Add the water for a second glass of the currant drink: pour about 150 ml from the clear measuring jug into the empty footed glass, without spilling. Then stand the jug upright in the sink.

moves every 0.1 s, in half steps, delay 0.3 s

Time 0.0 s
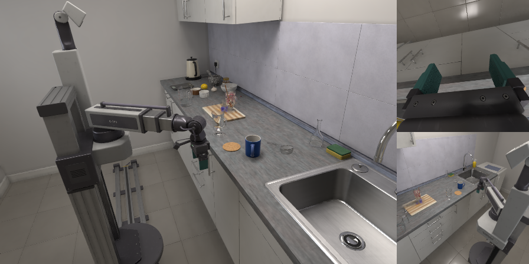C526 R490661491500600500469500595094e467612500

hold
R500494500
R500482500e500482500
R500466500e500466500
R500450500e500458500
R500442500e500454500
R500440500e500454500
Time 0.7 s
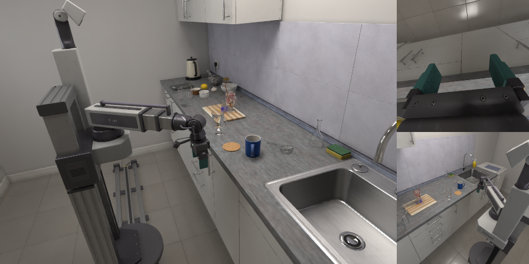C526 R490658491500600500469500595094e467609500

R500440500e500454500
R500444500e500454500
R500452500e500454500
R500468500e500468500
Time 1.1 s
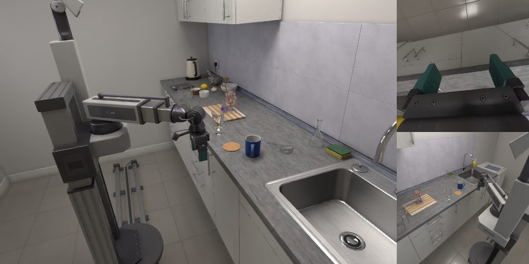C526 R490647491500600500469500595094e467599500

R500488500
hold
hold
hold
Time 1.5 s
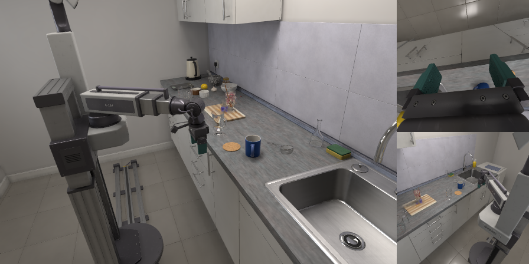C526 R490641491500600500469500595094e467592500

hold
R501500504
R499500512500498500500
R500500533500492498500
R499500557503486497500
R498500586503478497500
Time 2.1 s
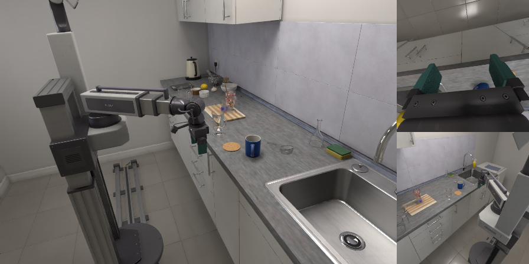C526 R490641492500600500469500595094e467592501

R499500609505472495500
R498500623505468495500
R496500629505466495500
R496500631505466495500
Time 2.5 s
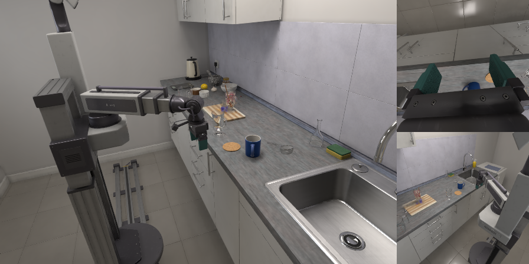C526 R490641505502600501458500591094e465592513

R495500632507466496500
R494500630507466496500
R491500632509464496500
R491498634509464496500
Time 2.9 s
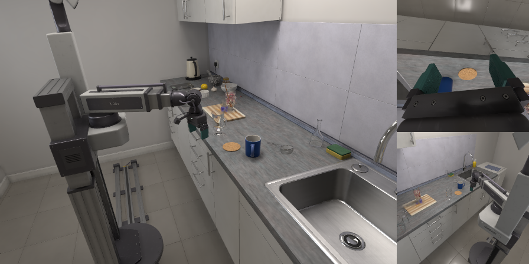C526 R490641531505600505438499578094e462592532

R491498632509466496500
R489498631507466496500
R488498631507466497500
R487498633509466498500
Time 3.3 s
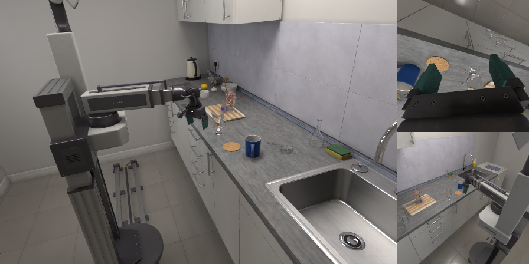C526 R488641558505599511420498560094e461592551

R488498631509468498500
R486496630509468498500
R483496632509470498500
R483496632511470498500
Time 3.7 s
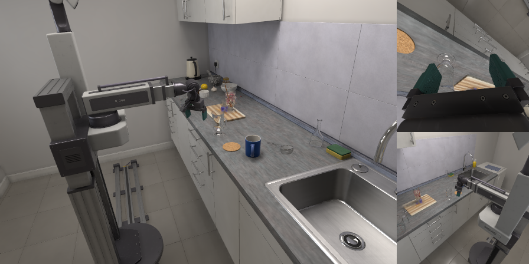C526 R486640585504599517408497540094e460592571

R484498630511472498500
R482498629508472500500
R481496631508472500500
R481496633508474500500
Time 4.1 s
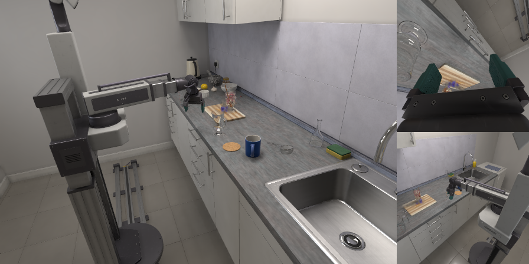C526 R482640612502597522402497519094e460592590

R481496633508476500500
R481496631508476500500
R481494631510476500500
R479494633510478500500
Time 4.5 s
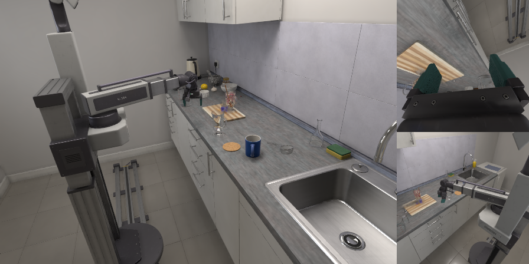C526 R478639638497596527400497500094e461592612

R479494631508480500500
R482494629508482500500
R482494629508482500500
R479496631510482500500
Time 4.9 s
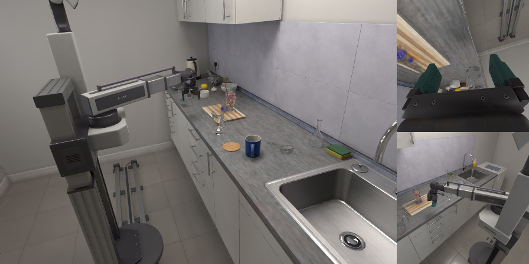C526 R474639665493595531401498484094e461592634

R480496629508482500500
R480494627508484502500
R482494619508486502500
R487494600508488502500
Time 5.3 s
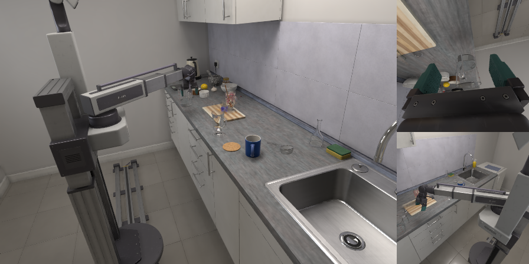C526 R470638691488593535404499471094e461592657

R490496576506492501500
R495498546504494501500
R497498522
R500498508
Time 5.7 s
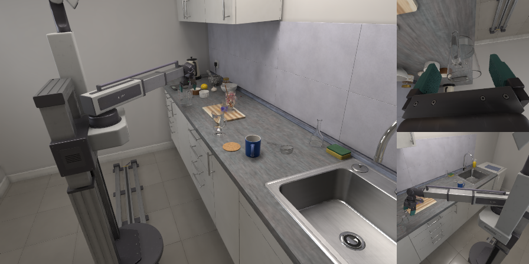C526 R466637714484591538407499462094e461592675

hold
hold
R500500500
hold
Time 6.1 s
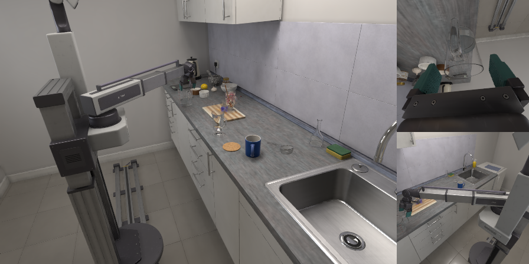C526 R466636718483591539408500460094e461592678

R500504500
R500516500e498516500
R500534500e498532500
R500550500e498544501
R500560500e497548503
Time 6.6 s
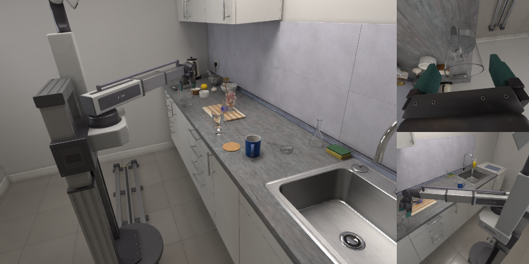C526 R466638718483591539408500460094e461593678

R500560500e497546503
R500556500e498546501
R500548500e501546496
R500530500e501532494
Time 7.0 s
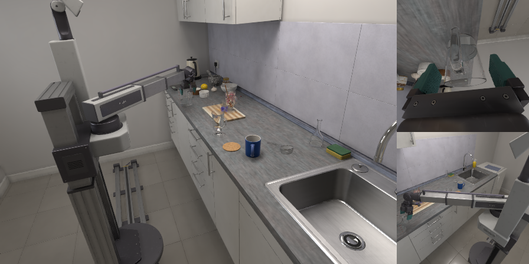C526 R466648718484591538408500461094e461603679

hold
hold
hold
hold
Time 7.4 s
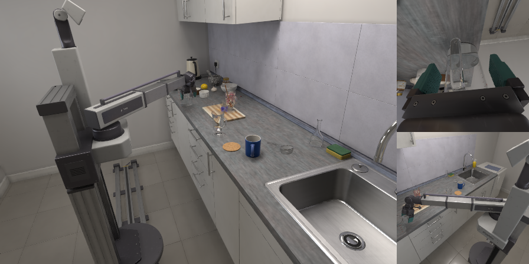C526 R466654718483591539408500460094e461610678

hold
R501500502
R503500507500498498500
R502502511
R501502513500496500462
R502500511
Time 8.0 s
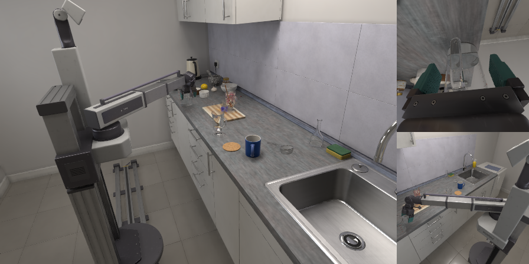C526 R466654719483591539408500460094e461610679

R502500509500498500500
hold
hold
R500500500500500500460
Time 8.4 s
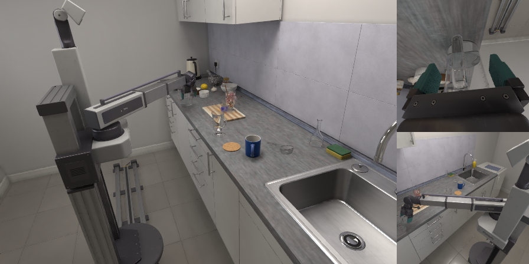C526 R466654721482591539409500458094e462610681

R500500500500500500460
R500500500500500500460
R500500500500500500460
R500500500500500500460
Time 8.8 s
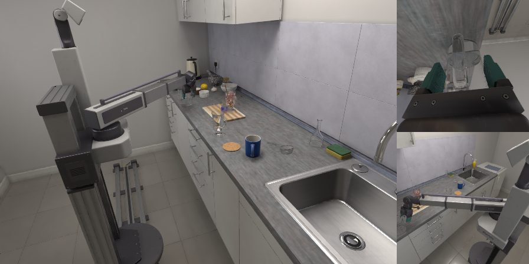C526 R466654721483591539409500458066e462610681

R500500500500500500460
R500500500500500500466
hold
hold
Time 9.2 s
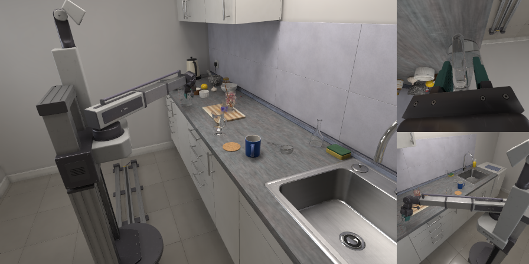C526 R466654721483591539409500458030e462610681

hold
hold
R500496500
R500488500e500488500
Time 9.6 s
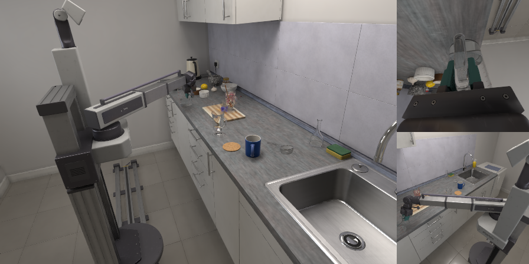C526 R466654721483591538409500458022e462610681

R500474500e500474500
R500458500e501462496
R500444498e502454492
R500436498504500501500e503452488
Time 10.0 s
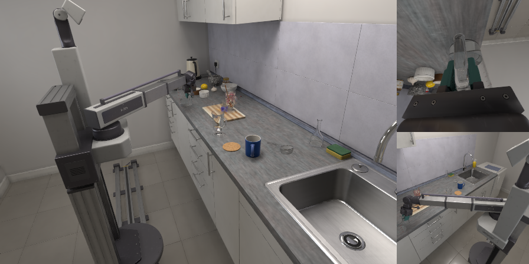C526 R466653721483591537409500458022e462608682

R500434498e502454490
R500438500e501454494
R500438500e503454497
R500440500e500454498
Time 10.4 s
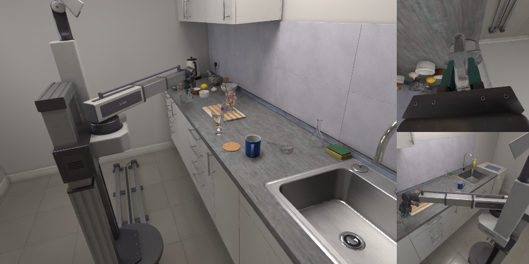C526 R467643721483590539409501458022e462598680

R500438500e501454496
R498438500500500500500e501454496
R498438500e501454496
R500440498e500454498
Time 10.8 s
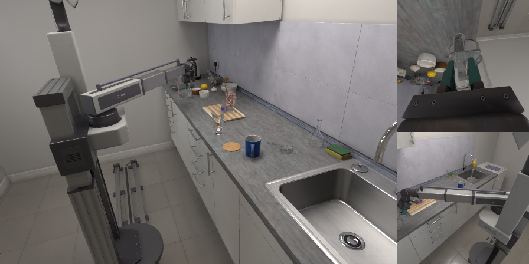C526 R467633721483590539409501458022e462588681

R500440498e502454499
R500440500e502454499
R500446500e500454502
R500456500e499456504
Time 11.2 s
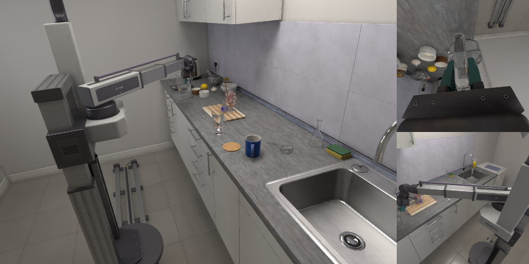C526 R467623721482590540409501458022e462578680

R500472500e499474504
hold
hold
R501498494
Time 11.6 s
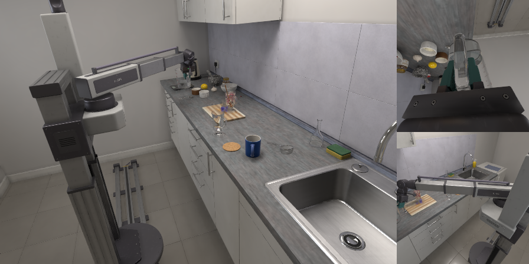C526 R467614721483591539409501458022e462569681

R503498488501498502500
R511496472501496502500
R523498456502494500500
R536498435502492500500
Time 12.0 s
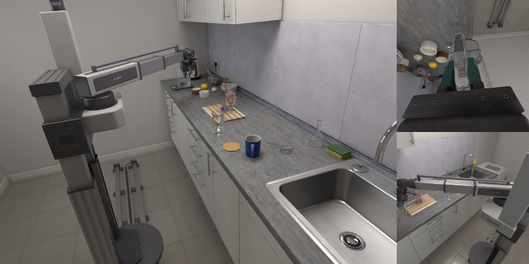C526 R467614721483591539409501458022e462569680

R548496419502488500500
R560496411504486501500
R567498409502486500500
R568500411502488500500
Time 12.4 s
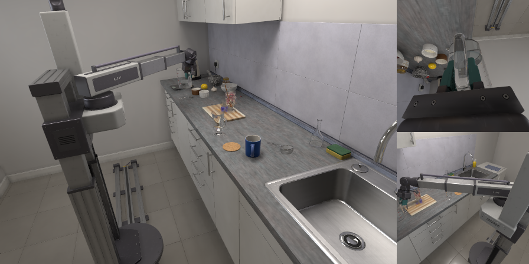C526 R472614710480591537412500453022e469569670

R572500412502488500500
R575498411502488500500
R574498413502488500500
R573498410502486500500
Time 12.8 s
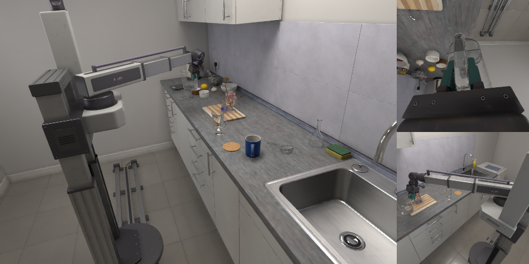C526 R486614692477591535417500444022e482569654

R570498412502486500500
R569500407499488498500
R567502407497488495500
R564506404494488492500
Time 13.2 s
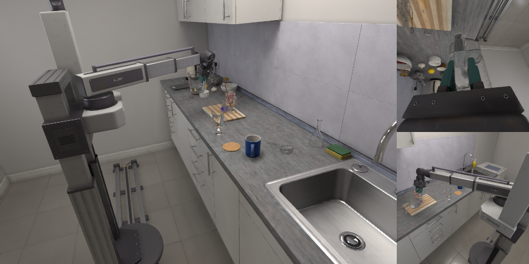C526 R501614673473591533423500436022e497569639

R562508402490488491500
R557510396489488487500
R554510396487486485500
R550508393486486482500
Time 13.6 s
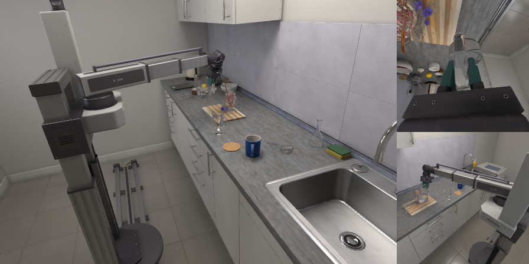C526 R514615654475593526429501429022e507569625

R548508392484488482500
R544506391484488480500
R541506388485488478500
R536502389485488476500
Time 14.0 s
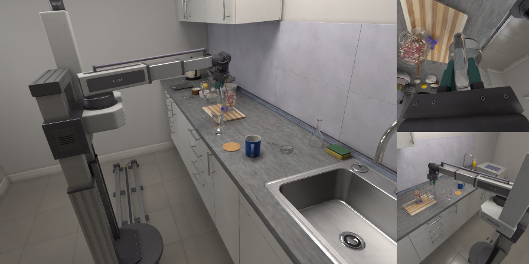C526 R525617632484598514437501422022e511569611

R537500387483486475500
R535498387485486478500
R535496387487486478500
R535494387489486479500
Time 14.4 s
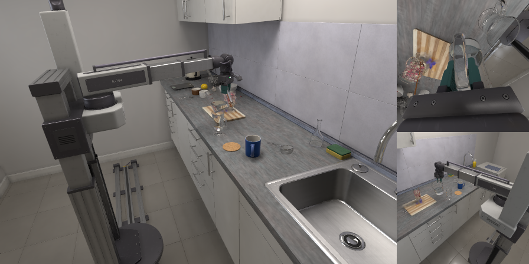C526 R533618609501600501444501417022e510569597

R536492389489486479500
R539492394492486484500
R539494404495486488500
R535496422496488493500
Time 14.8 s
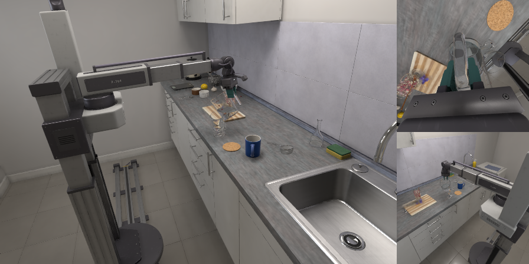C526 R541617586517598492453501412022e508569579

R526496440497492495500
R517498465
R508498483500498500500
R503500495
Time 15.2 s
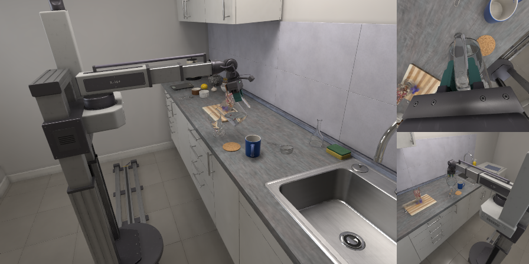C526 R548616568526596490462501408022e511569566

hold
hold
hold
hold
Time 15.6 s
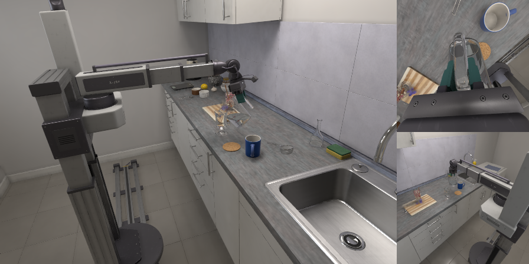C526 R550616564527596490463501407022e512569564

R498500501498500500500
hold
hold
hold
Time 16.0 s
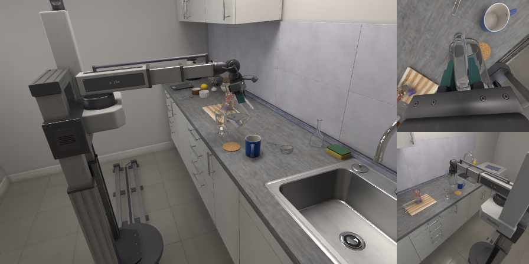C526 R550616564527596490463501407022e512569564

R500500500
R504500501
R509500504500502500500
R517500506500506500500
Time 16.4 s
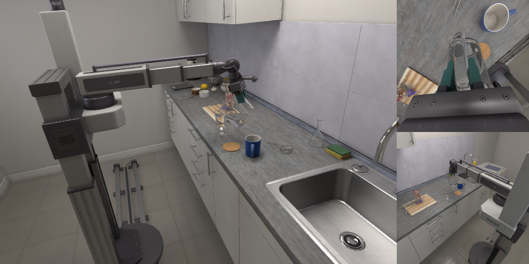C526 R550616564527596489463500407022e512569564

R525500508500508500500
R533500510501510502500
R536500513501512502500
R538500513501512502500
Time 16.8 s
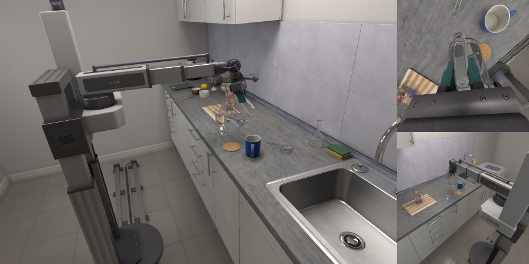C526 R552616565527596488460500408022e516569566

R536500513501510502500
R534500512501510502500
R528500511501510502500
R520500509502508500500
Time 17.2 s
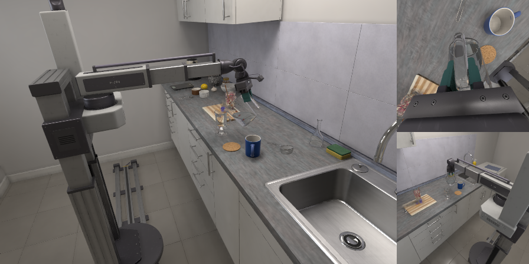C526 R560616567525596487453500412022e525569569

R511500505
R505500503
hold
hold
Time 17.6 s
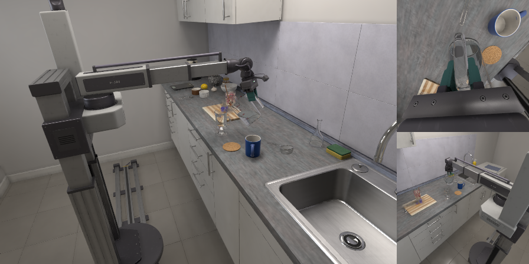C526 R566616569523596486448501415022e530569570

R498500500
hold
hold
hold
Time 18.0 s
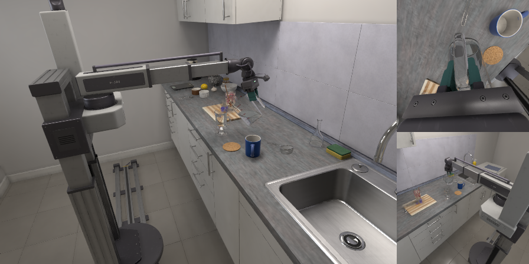C526 R566616570523596486448501415022e531569571

R495500503
R488498507499502498500
R479496511495502495500
R472494516494500492500
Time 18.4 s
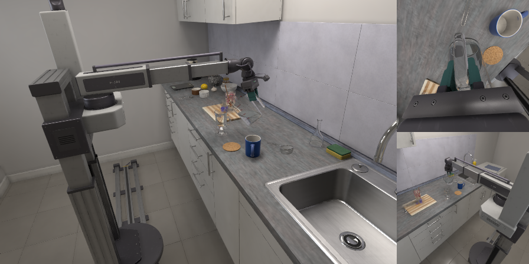C526 R566616570523596486448501415022e530569571

R466492521494500490500
R463492524495500488500
R461490526493500488500
R461490524493500488500
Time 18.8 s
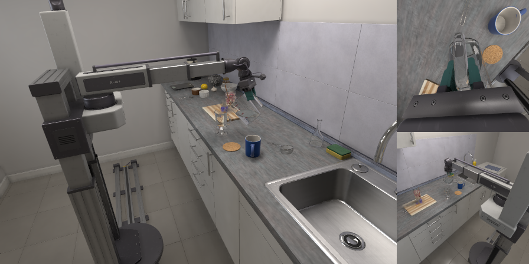C526 R562615572528595483447500415022e523569575

R464488522493500488500
R469488517493500488500
R478490513492500490500
R486492509494500490500
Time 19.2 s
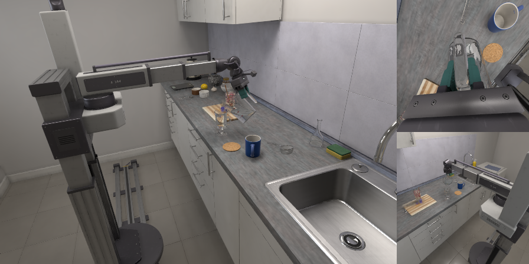C526 R554613577536590477447500415022e511569581

R488490507496500491500
R490490506496500491500
R491490504496500493500
R493494504496500493500
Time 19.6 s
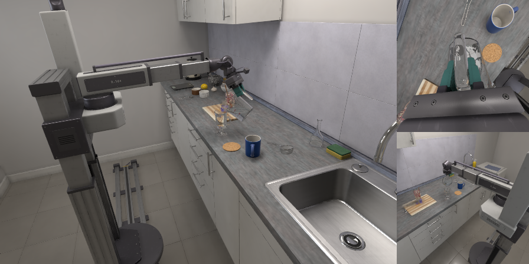C526 R550611580543586473447500415022e505569584

R493494504495500495500
R495494503497500495500
R495494503499500496500
R496496501497500495500
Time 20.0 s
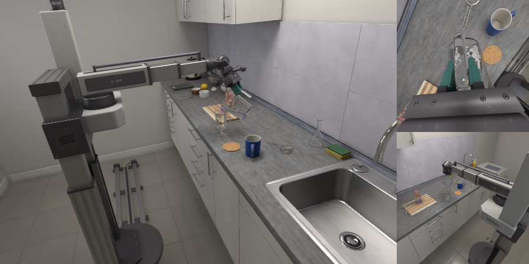C526 R549609581548582470447500415022e502569586

R496496501
R495496503499500498500
R495494503499500496500
R493494503497500495500
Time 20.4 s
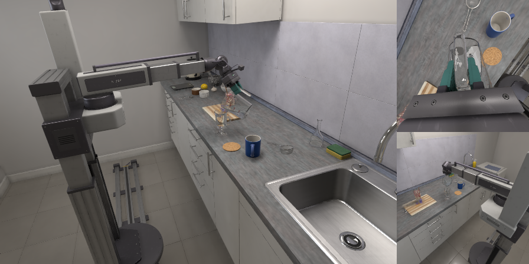C526 R548608581551580468447500415022e500569587

R495496503497500495500
R495496503497500495500
R496494501
R495494503497500497500
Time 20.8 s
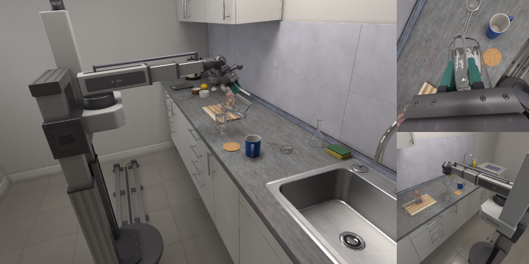C526 R547607582553578467447500415022e498569588

R495494503497500495500
R495496503
R495496503499500496500
R496494501
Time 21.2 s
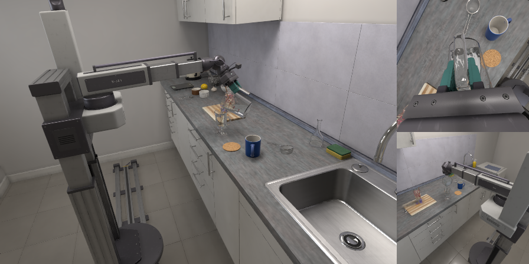C526 R546606582555576466447500415022e497569589

R496494501497500497500
R496496501497500497500
R496498501
R498498501499500498500
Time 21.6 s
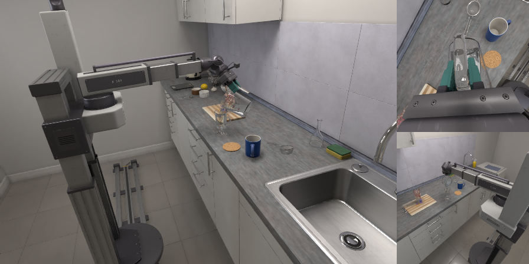C526 R546605583556575465447500415022e495569590

R498496501499500498500
R498496501
hold
hold
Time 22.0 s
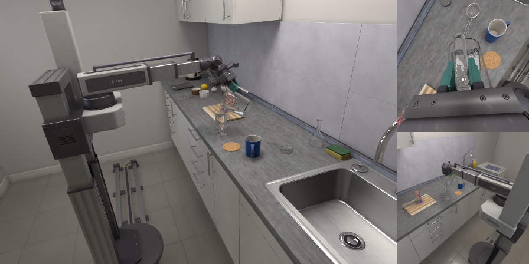C526 R545605583558573464447500415022e494569590

hold
R500500500
R505506497503500505500
R510512494506500508500
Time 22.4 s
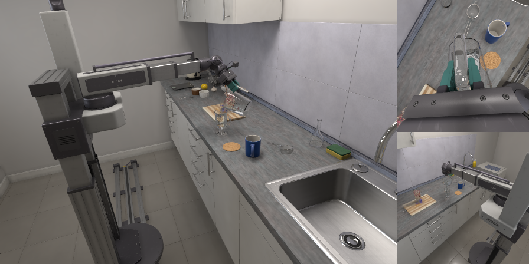C526 R545605583558573464447500415022e494569590

R512514491508500510500
R512514493505500512500
R510512494506500510500
R507508496504500507500
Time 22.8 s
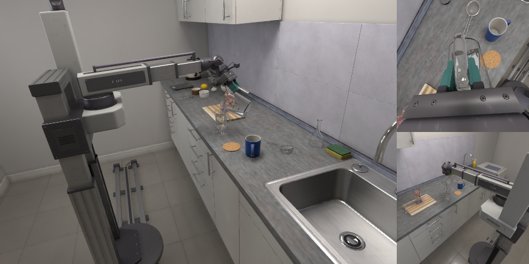C526 R546607582555576466447500415022e497569588

R503504497
hold
hold
hold
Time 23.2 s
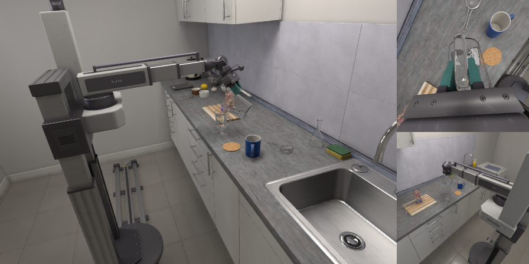C526 R548609581549581469447500415022e501569587

hold
R500502500502500500500
R502504499501500502500
R507508496504500507500
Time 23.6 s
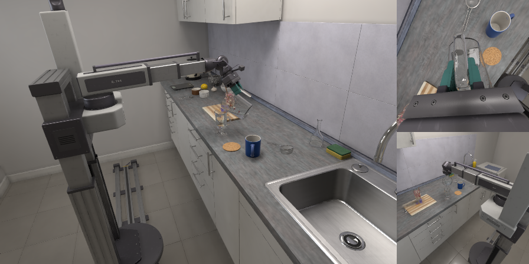C526 R548609581549581469447500415022e501569587

R512514491509500514500
R522520487513500522500
R526522484514500526500
R526524484518500529500
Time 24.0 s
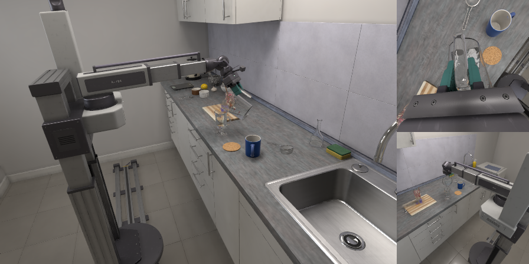C526 R549610580546584472447500415022e505569585

R522522485520500529500
R517518488519500531500
R514514491517500531500
R514510493519500531500
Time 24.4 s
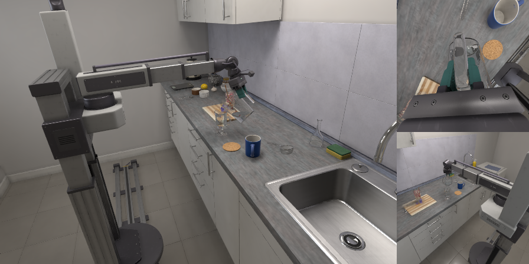C526 R554615577528594483447500415022e518569577

R512506493519502531500
R508502494519502531500
R505496495519500531500
R504492493519502531500
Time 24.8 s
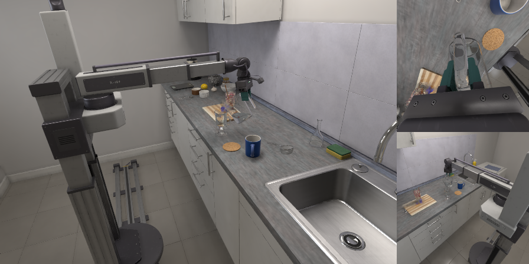C526 R557618575506600497447500415022e532569571

R503488488519506531500
R502486482520514529500
R504484474518520527500
R506484465515526522500
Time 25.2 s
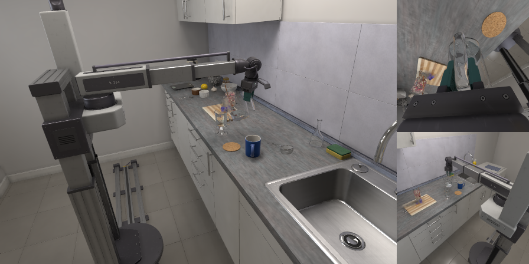C526 R559617574483598511446500416022e543569563

R512486458514528518500
R522490452510532511500
R531494448505536505500
R535496447501538502500
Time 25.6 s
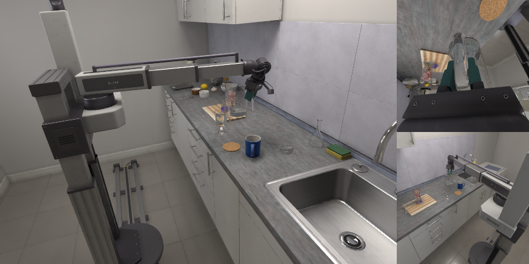C526 R560614568470591527434500425022e550569551

R533498448501536502500
R528498451500536500500
R523500456500534500500
R513498470502528500500
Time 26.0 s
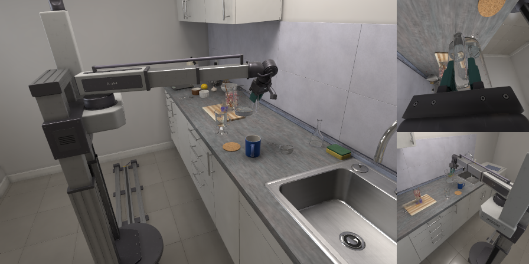C526 R566613558475589537417500445022e553569537

R507498479502520500500
R503498486501512502500
hold
R500498498502502500500
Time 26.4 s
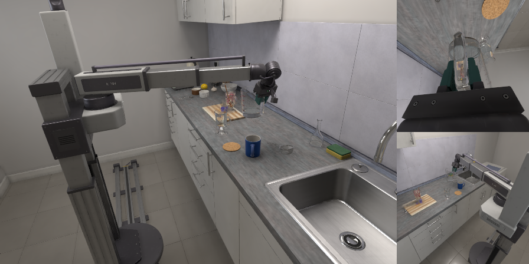C526 R570613550485589542406500465022e552569530

hold
hold
hold
hold
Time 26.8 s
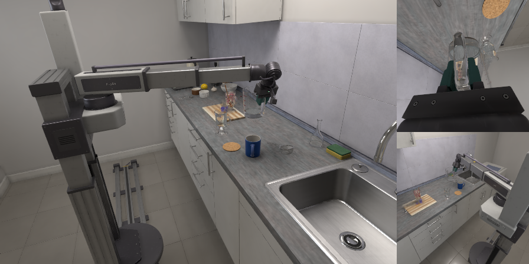C526 R571613548486589542405500469022e552569528

R500498502504500501500 B500496500
B500489500
B500480500
B500472500
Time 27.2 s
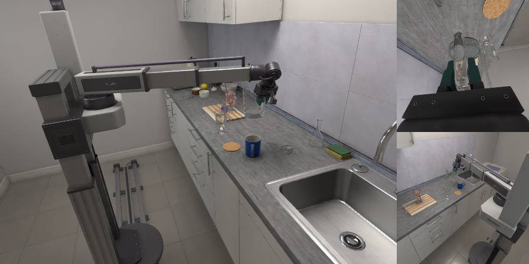C526 R571613548486589543405500469022e552569528

B500464500
B500458500
B500451500
B500446500
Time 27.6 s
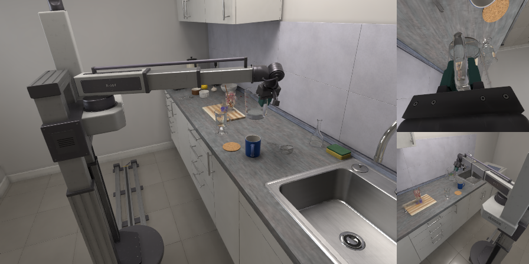C526 R573613540486589543405500469022e556569518

B500440500
B500436500
B500433500
B500429500
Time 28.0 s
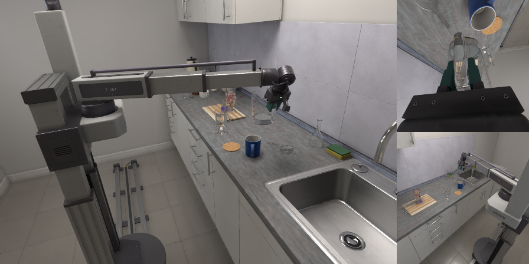C526 R580613520486589543405500469022e563569496

B501427499
B501427499
B500426500
R499498498 B500429500
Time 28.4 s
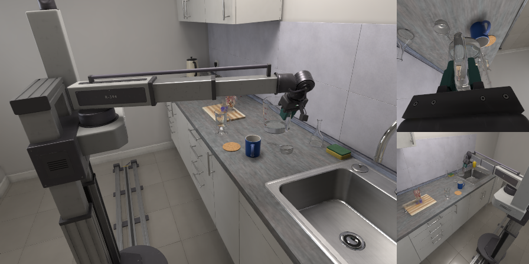C526 R589613492486589543405500469022e572569468

B500431500
B500433500
B500436500
B500441500
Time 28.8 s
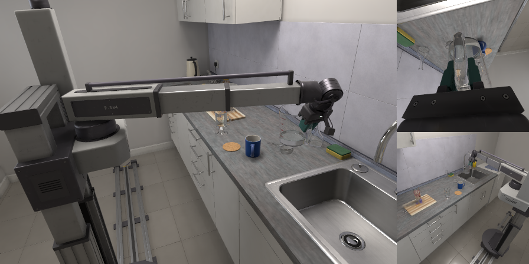C526 R599613462486589543405500469022e582569438

B500446500
B500452500
B501458500
B501466500
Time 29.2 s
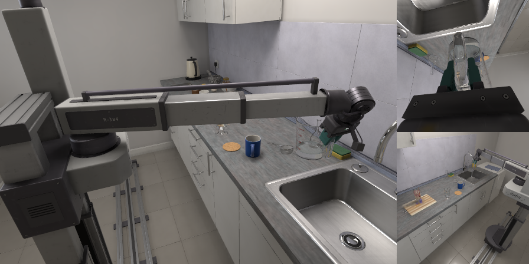C526 R607613437486589543405500469022e590569414

B500474500
B499482500
B500490500
hold
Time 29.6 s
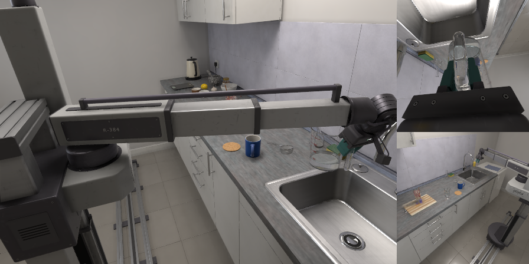C526 R613613421486589543405500469022e595569400

hold
hold
hold
hold
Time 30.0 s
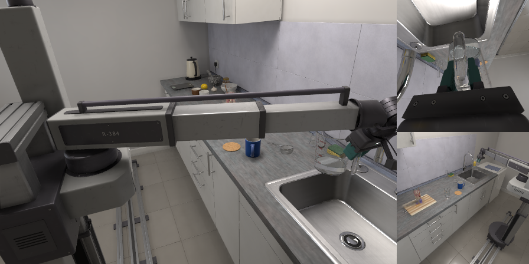C526 R614613418486589543405500469022e596569398

hold
hold
hold
hold
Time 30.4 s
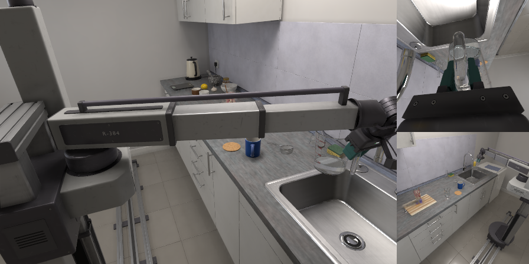C526 R614613418486589543405500469022e595569398

hold
R500500500
R500508500e500510498
R500516500e500518498
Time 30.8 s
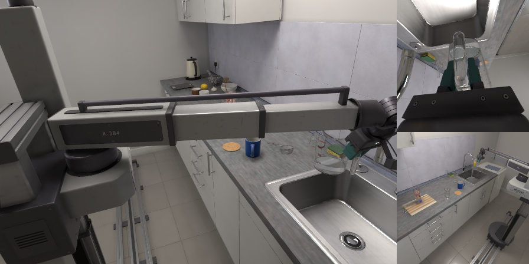C526 R614613418486589543405500469022e595569398

R500526500e500528500
R498532500e500534500
R498540500e500540500
R500546500e500544500
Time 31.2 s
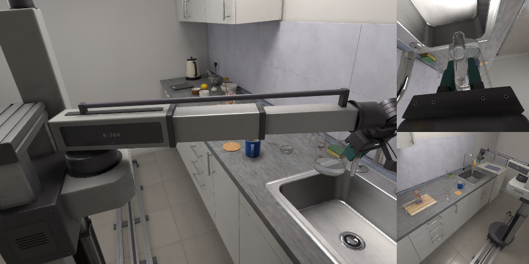C526 R614615418486589543405500469022e596573398

R500554500e500548502
R500558500e499548504
R500556500e500546502
R500556500e500546500
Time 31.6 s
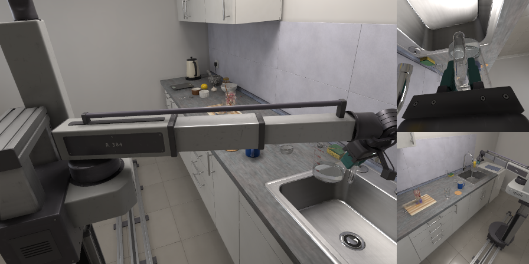C526 R614624418486589543405500469022e595582398

R498556500e500546500
R498556500e500546500
R500554500e500546500
R500554500e500546498
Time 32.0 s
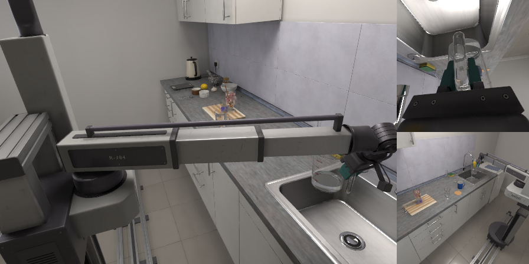C526 R614634418486590542405500469022e595592398

R500554500e500546498
R500556500e500546500
R500556498e500546500
R500556500e500546500
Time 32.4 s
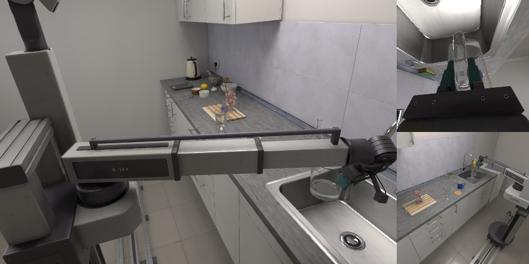C526 R614644418486590542405500469022e595602398

R498556500e500546500
R498556500e500546500
R500556500e500546500
R500556500e500546500
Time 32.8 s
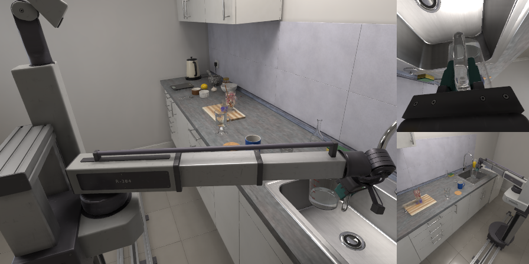C526 R614654418486590542405500469022e595612398

R500554500e500546500
R500554500e500546498
R500554498e500546498
R500554500e500546500
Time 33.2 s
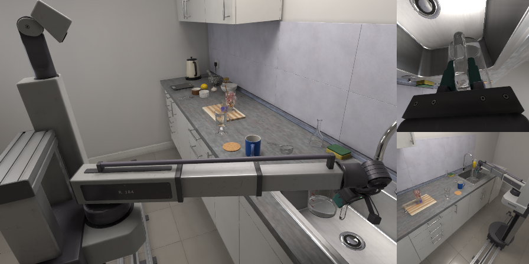C526 R614664418486590542405500469022e595622398

R498554500e500546500
R500554500e500546500
R500554500e500546500
R500556500e500546500
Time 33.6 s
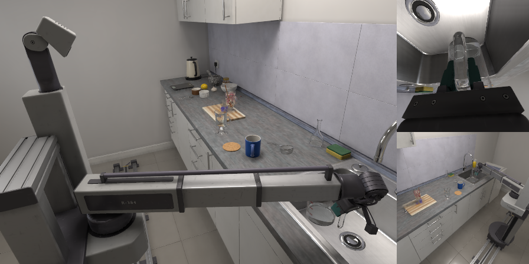C526 R614674418486590542405500469022e595632398

R498556500e500546500
R500554500e500546500
R500550500e500546498
R500544500e501546494
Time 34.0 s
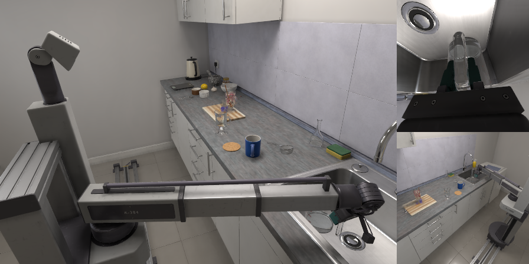C526 R614684418486590542405500469022e595642398

R499534498e501538494
R500524498e501526496
R500512500e500514500
hold
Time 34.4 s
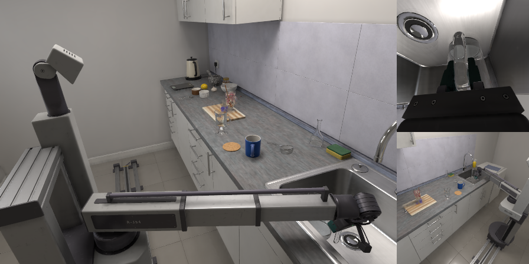C526 R614694418486589543405500469022e595651398

hold
hold
R500500500498500500540
R500500500500500500540
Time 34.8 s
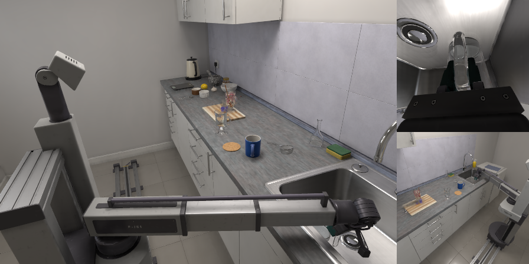C526 R614696418486589544405500469022e596653398

R500500500500500500540
R500500500500500500540
R500500500500500500540
R500502500500500500540
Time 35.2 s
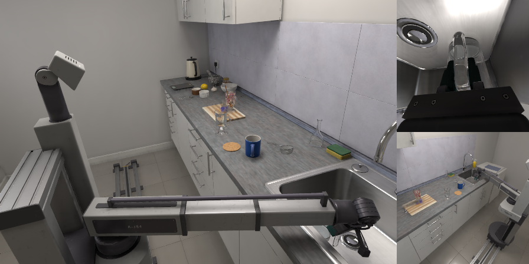C526 R614696418486589544405500469027e596653398

R500500500500500500540
R500500500500500500535
hold
hold
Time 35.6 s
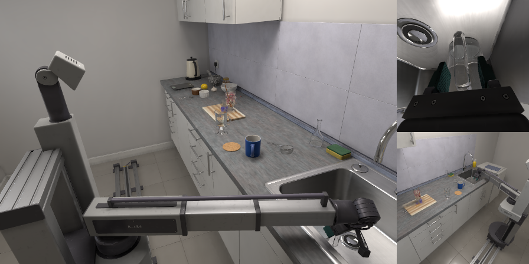C526 R614696418486589544405500469063e596653398

hold
hold
hold
hold
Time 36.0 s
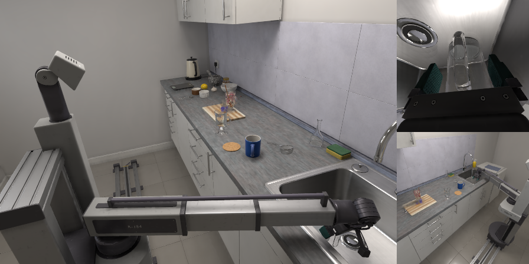C526 R614696418486589544405500469094e596653398

R500498500
R500490500e500488500
R500476500e500476500
R500462500e500464500
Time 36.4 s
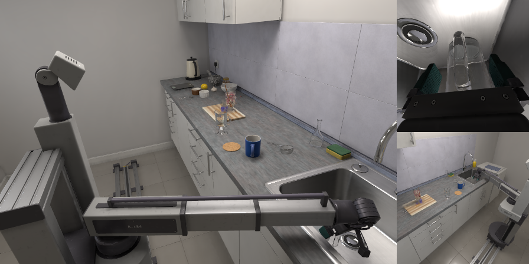C526 R614696418486589544405500469094e596653398

R500450500e500456498
R500440500e501452494
R500440500e501452496
R500442500e500454498
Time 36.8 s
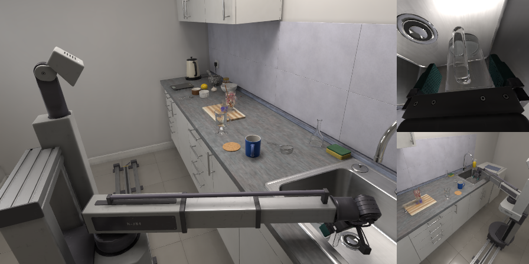C526 R614691418486589544405500469094e596646398

R500444500e500454500
R500444500e500454500
R500446500e500454500
R500444500e500454500
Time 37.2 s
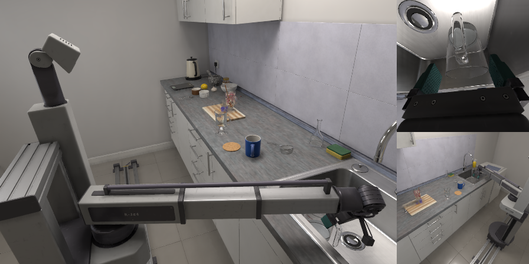C526 R614680418485588545405500469094e596636397

R500444500e500454500
R500444500e500454500
R500444500e500454500
R500444500e500454500
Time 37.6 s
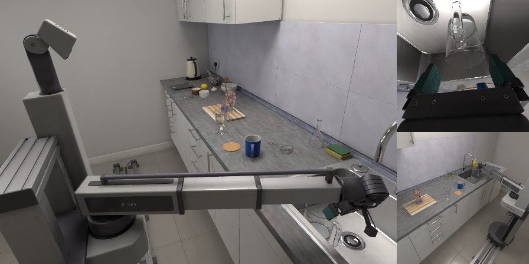C526 R614670418485588545405500469094e596626397

R500452500e500454502
R500464500e497460505
R500480500e499478504
hold
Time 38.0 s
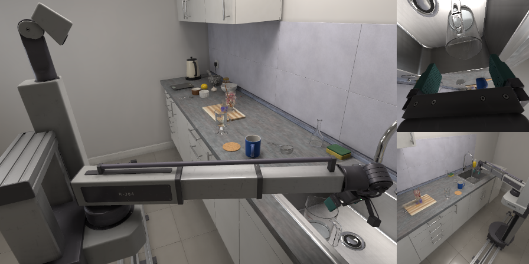C526 R614660418485588545405500469094e596616397

hold
hold
hold
hold
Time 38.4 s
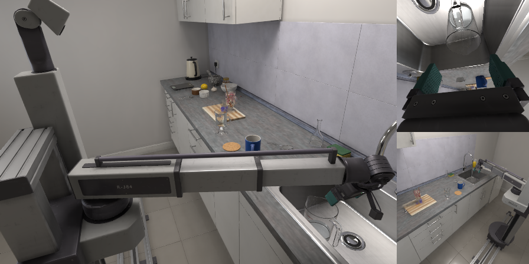C526 R614657418486589544405500469094e596613398

hold
hold
hold
hold
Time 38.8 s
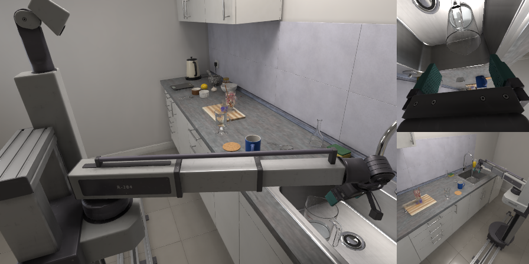C526 R614657418486589544405500469094e596613398

hold
hold
hold
hold
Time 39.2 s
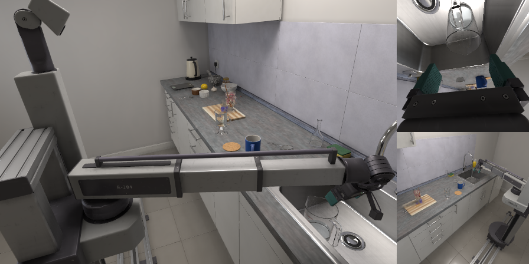C526 R614657418486589544405500469094e596613398

hold
hold
hold
hold
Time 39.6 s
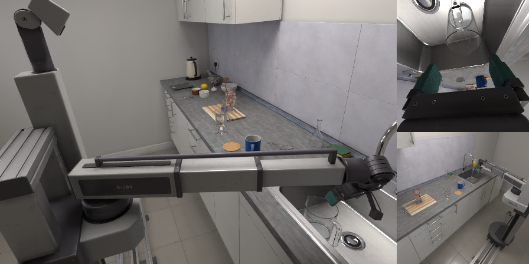C526 R614657418486589544405500469094e596613398

hold
hold
hold
hold
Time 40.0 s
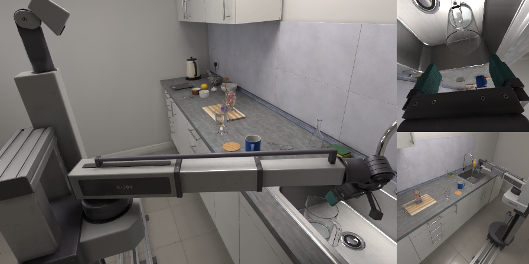C526 R614657418486589544405500469094e596613398

done
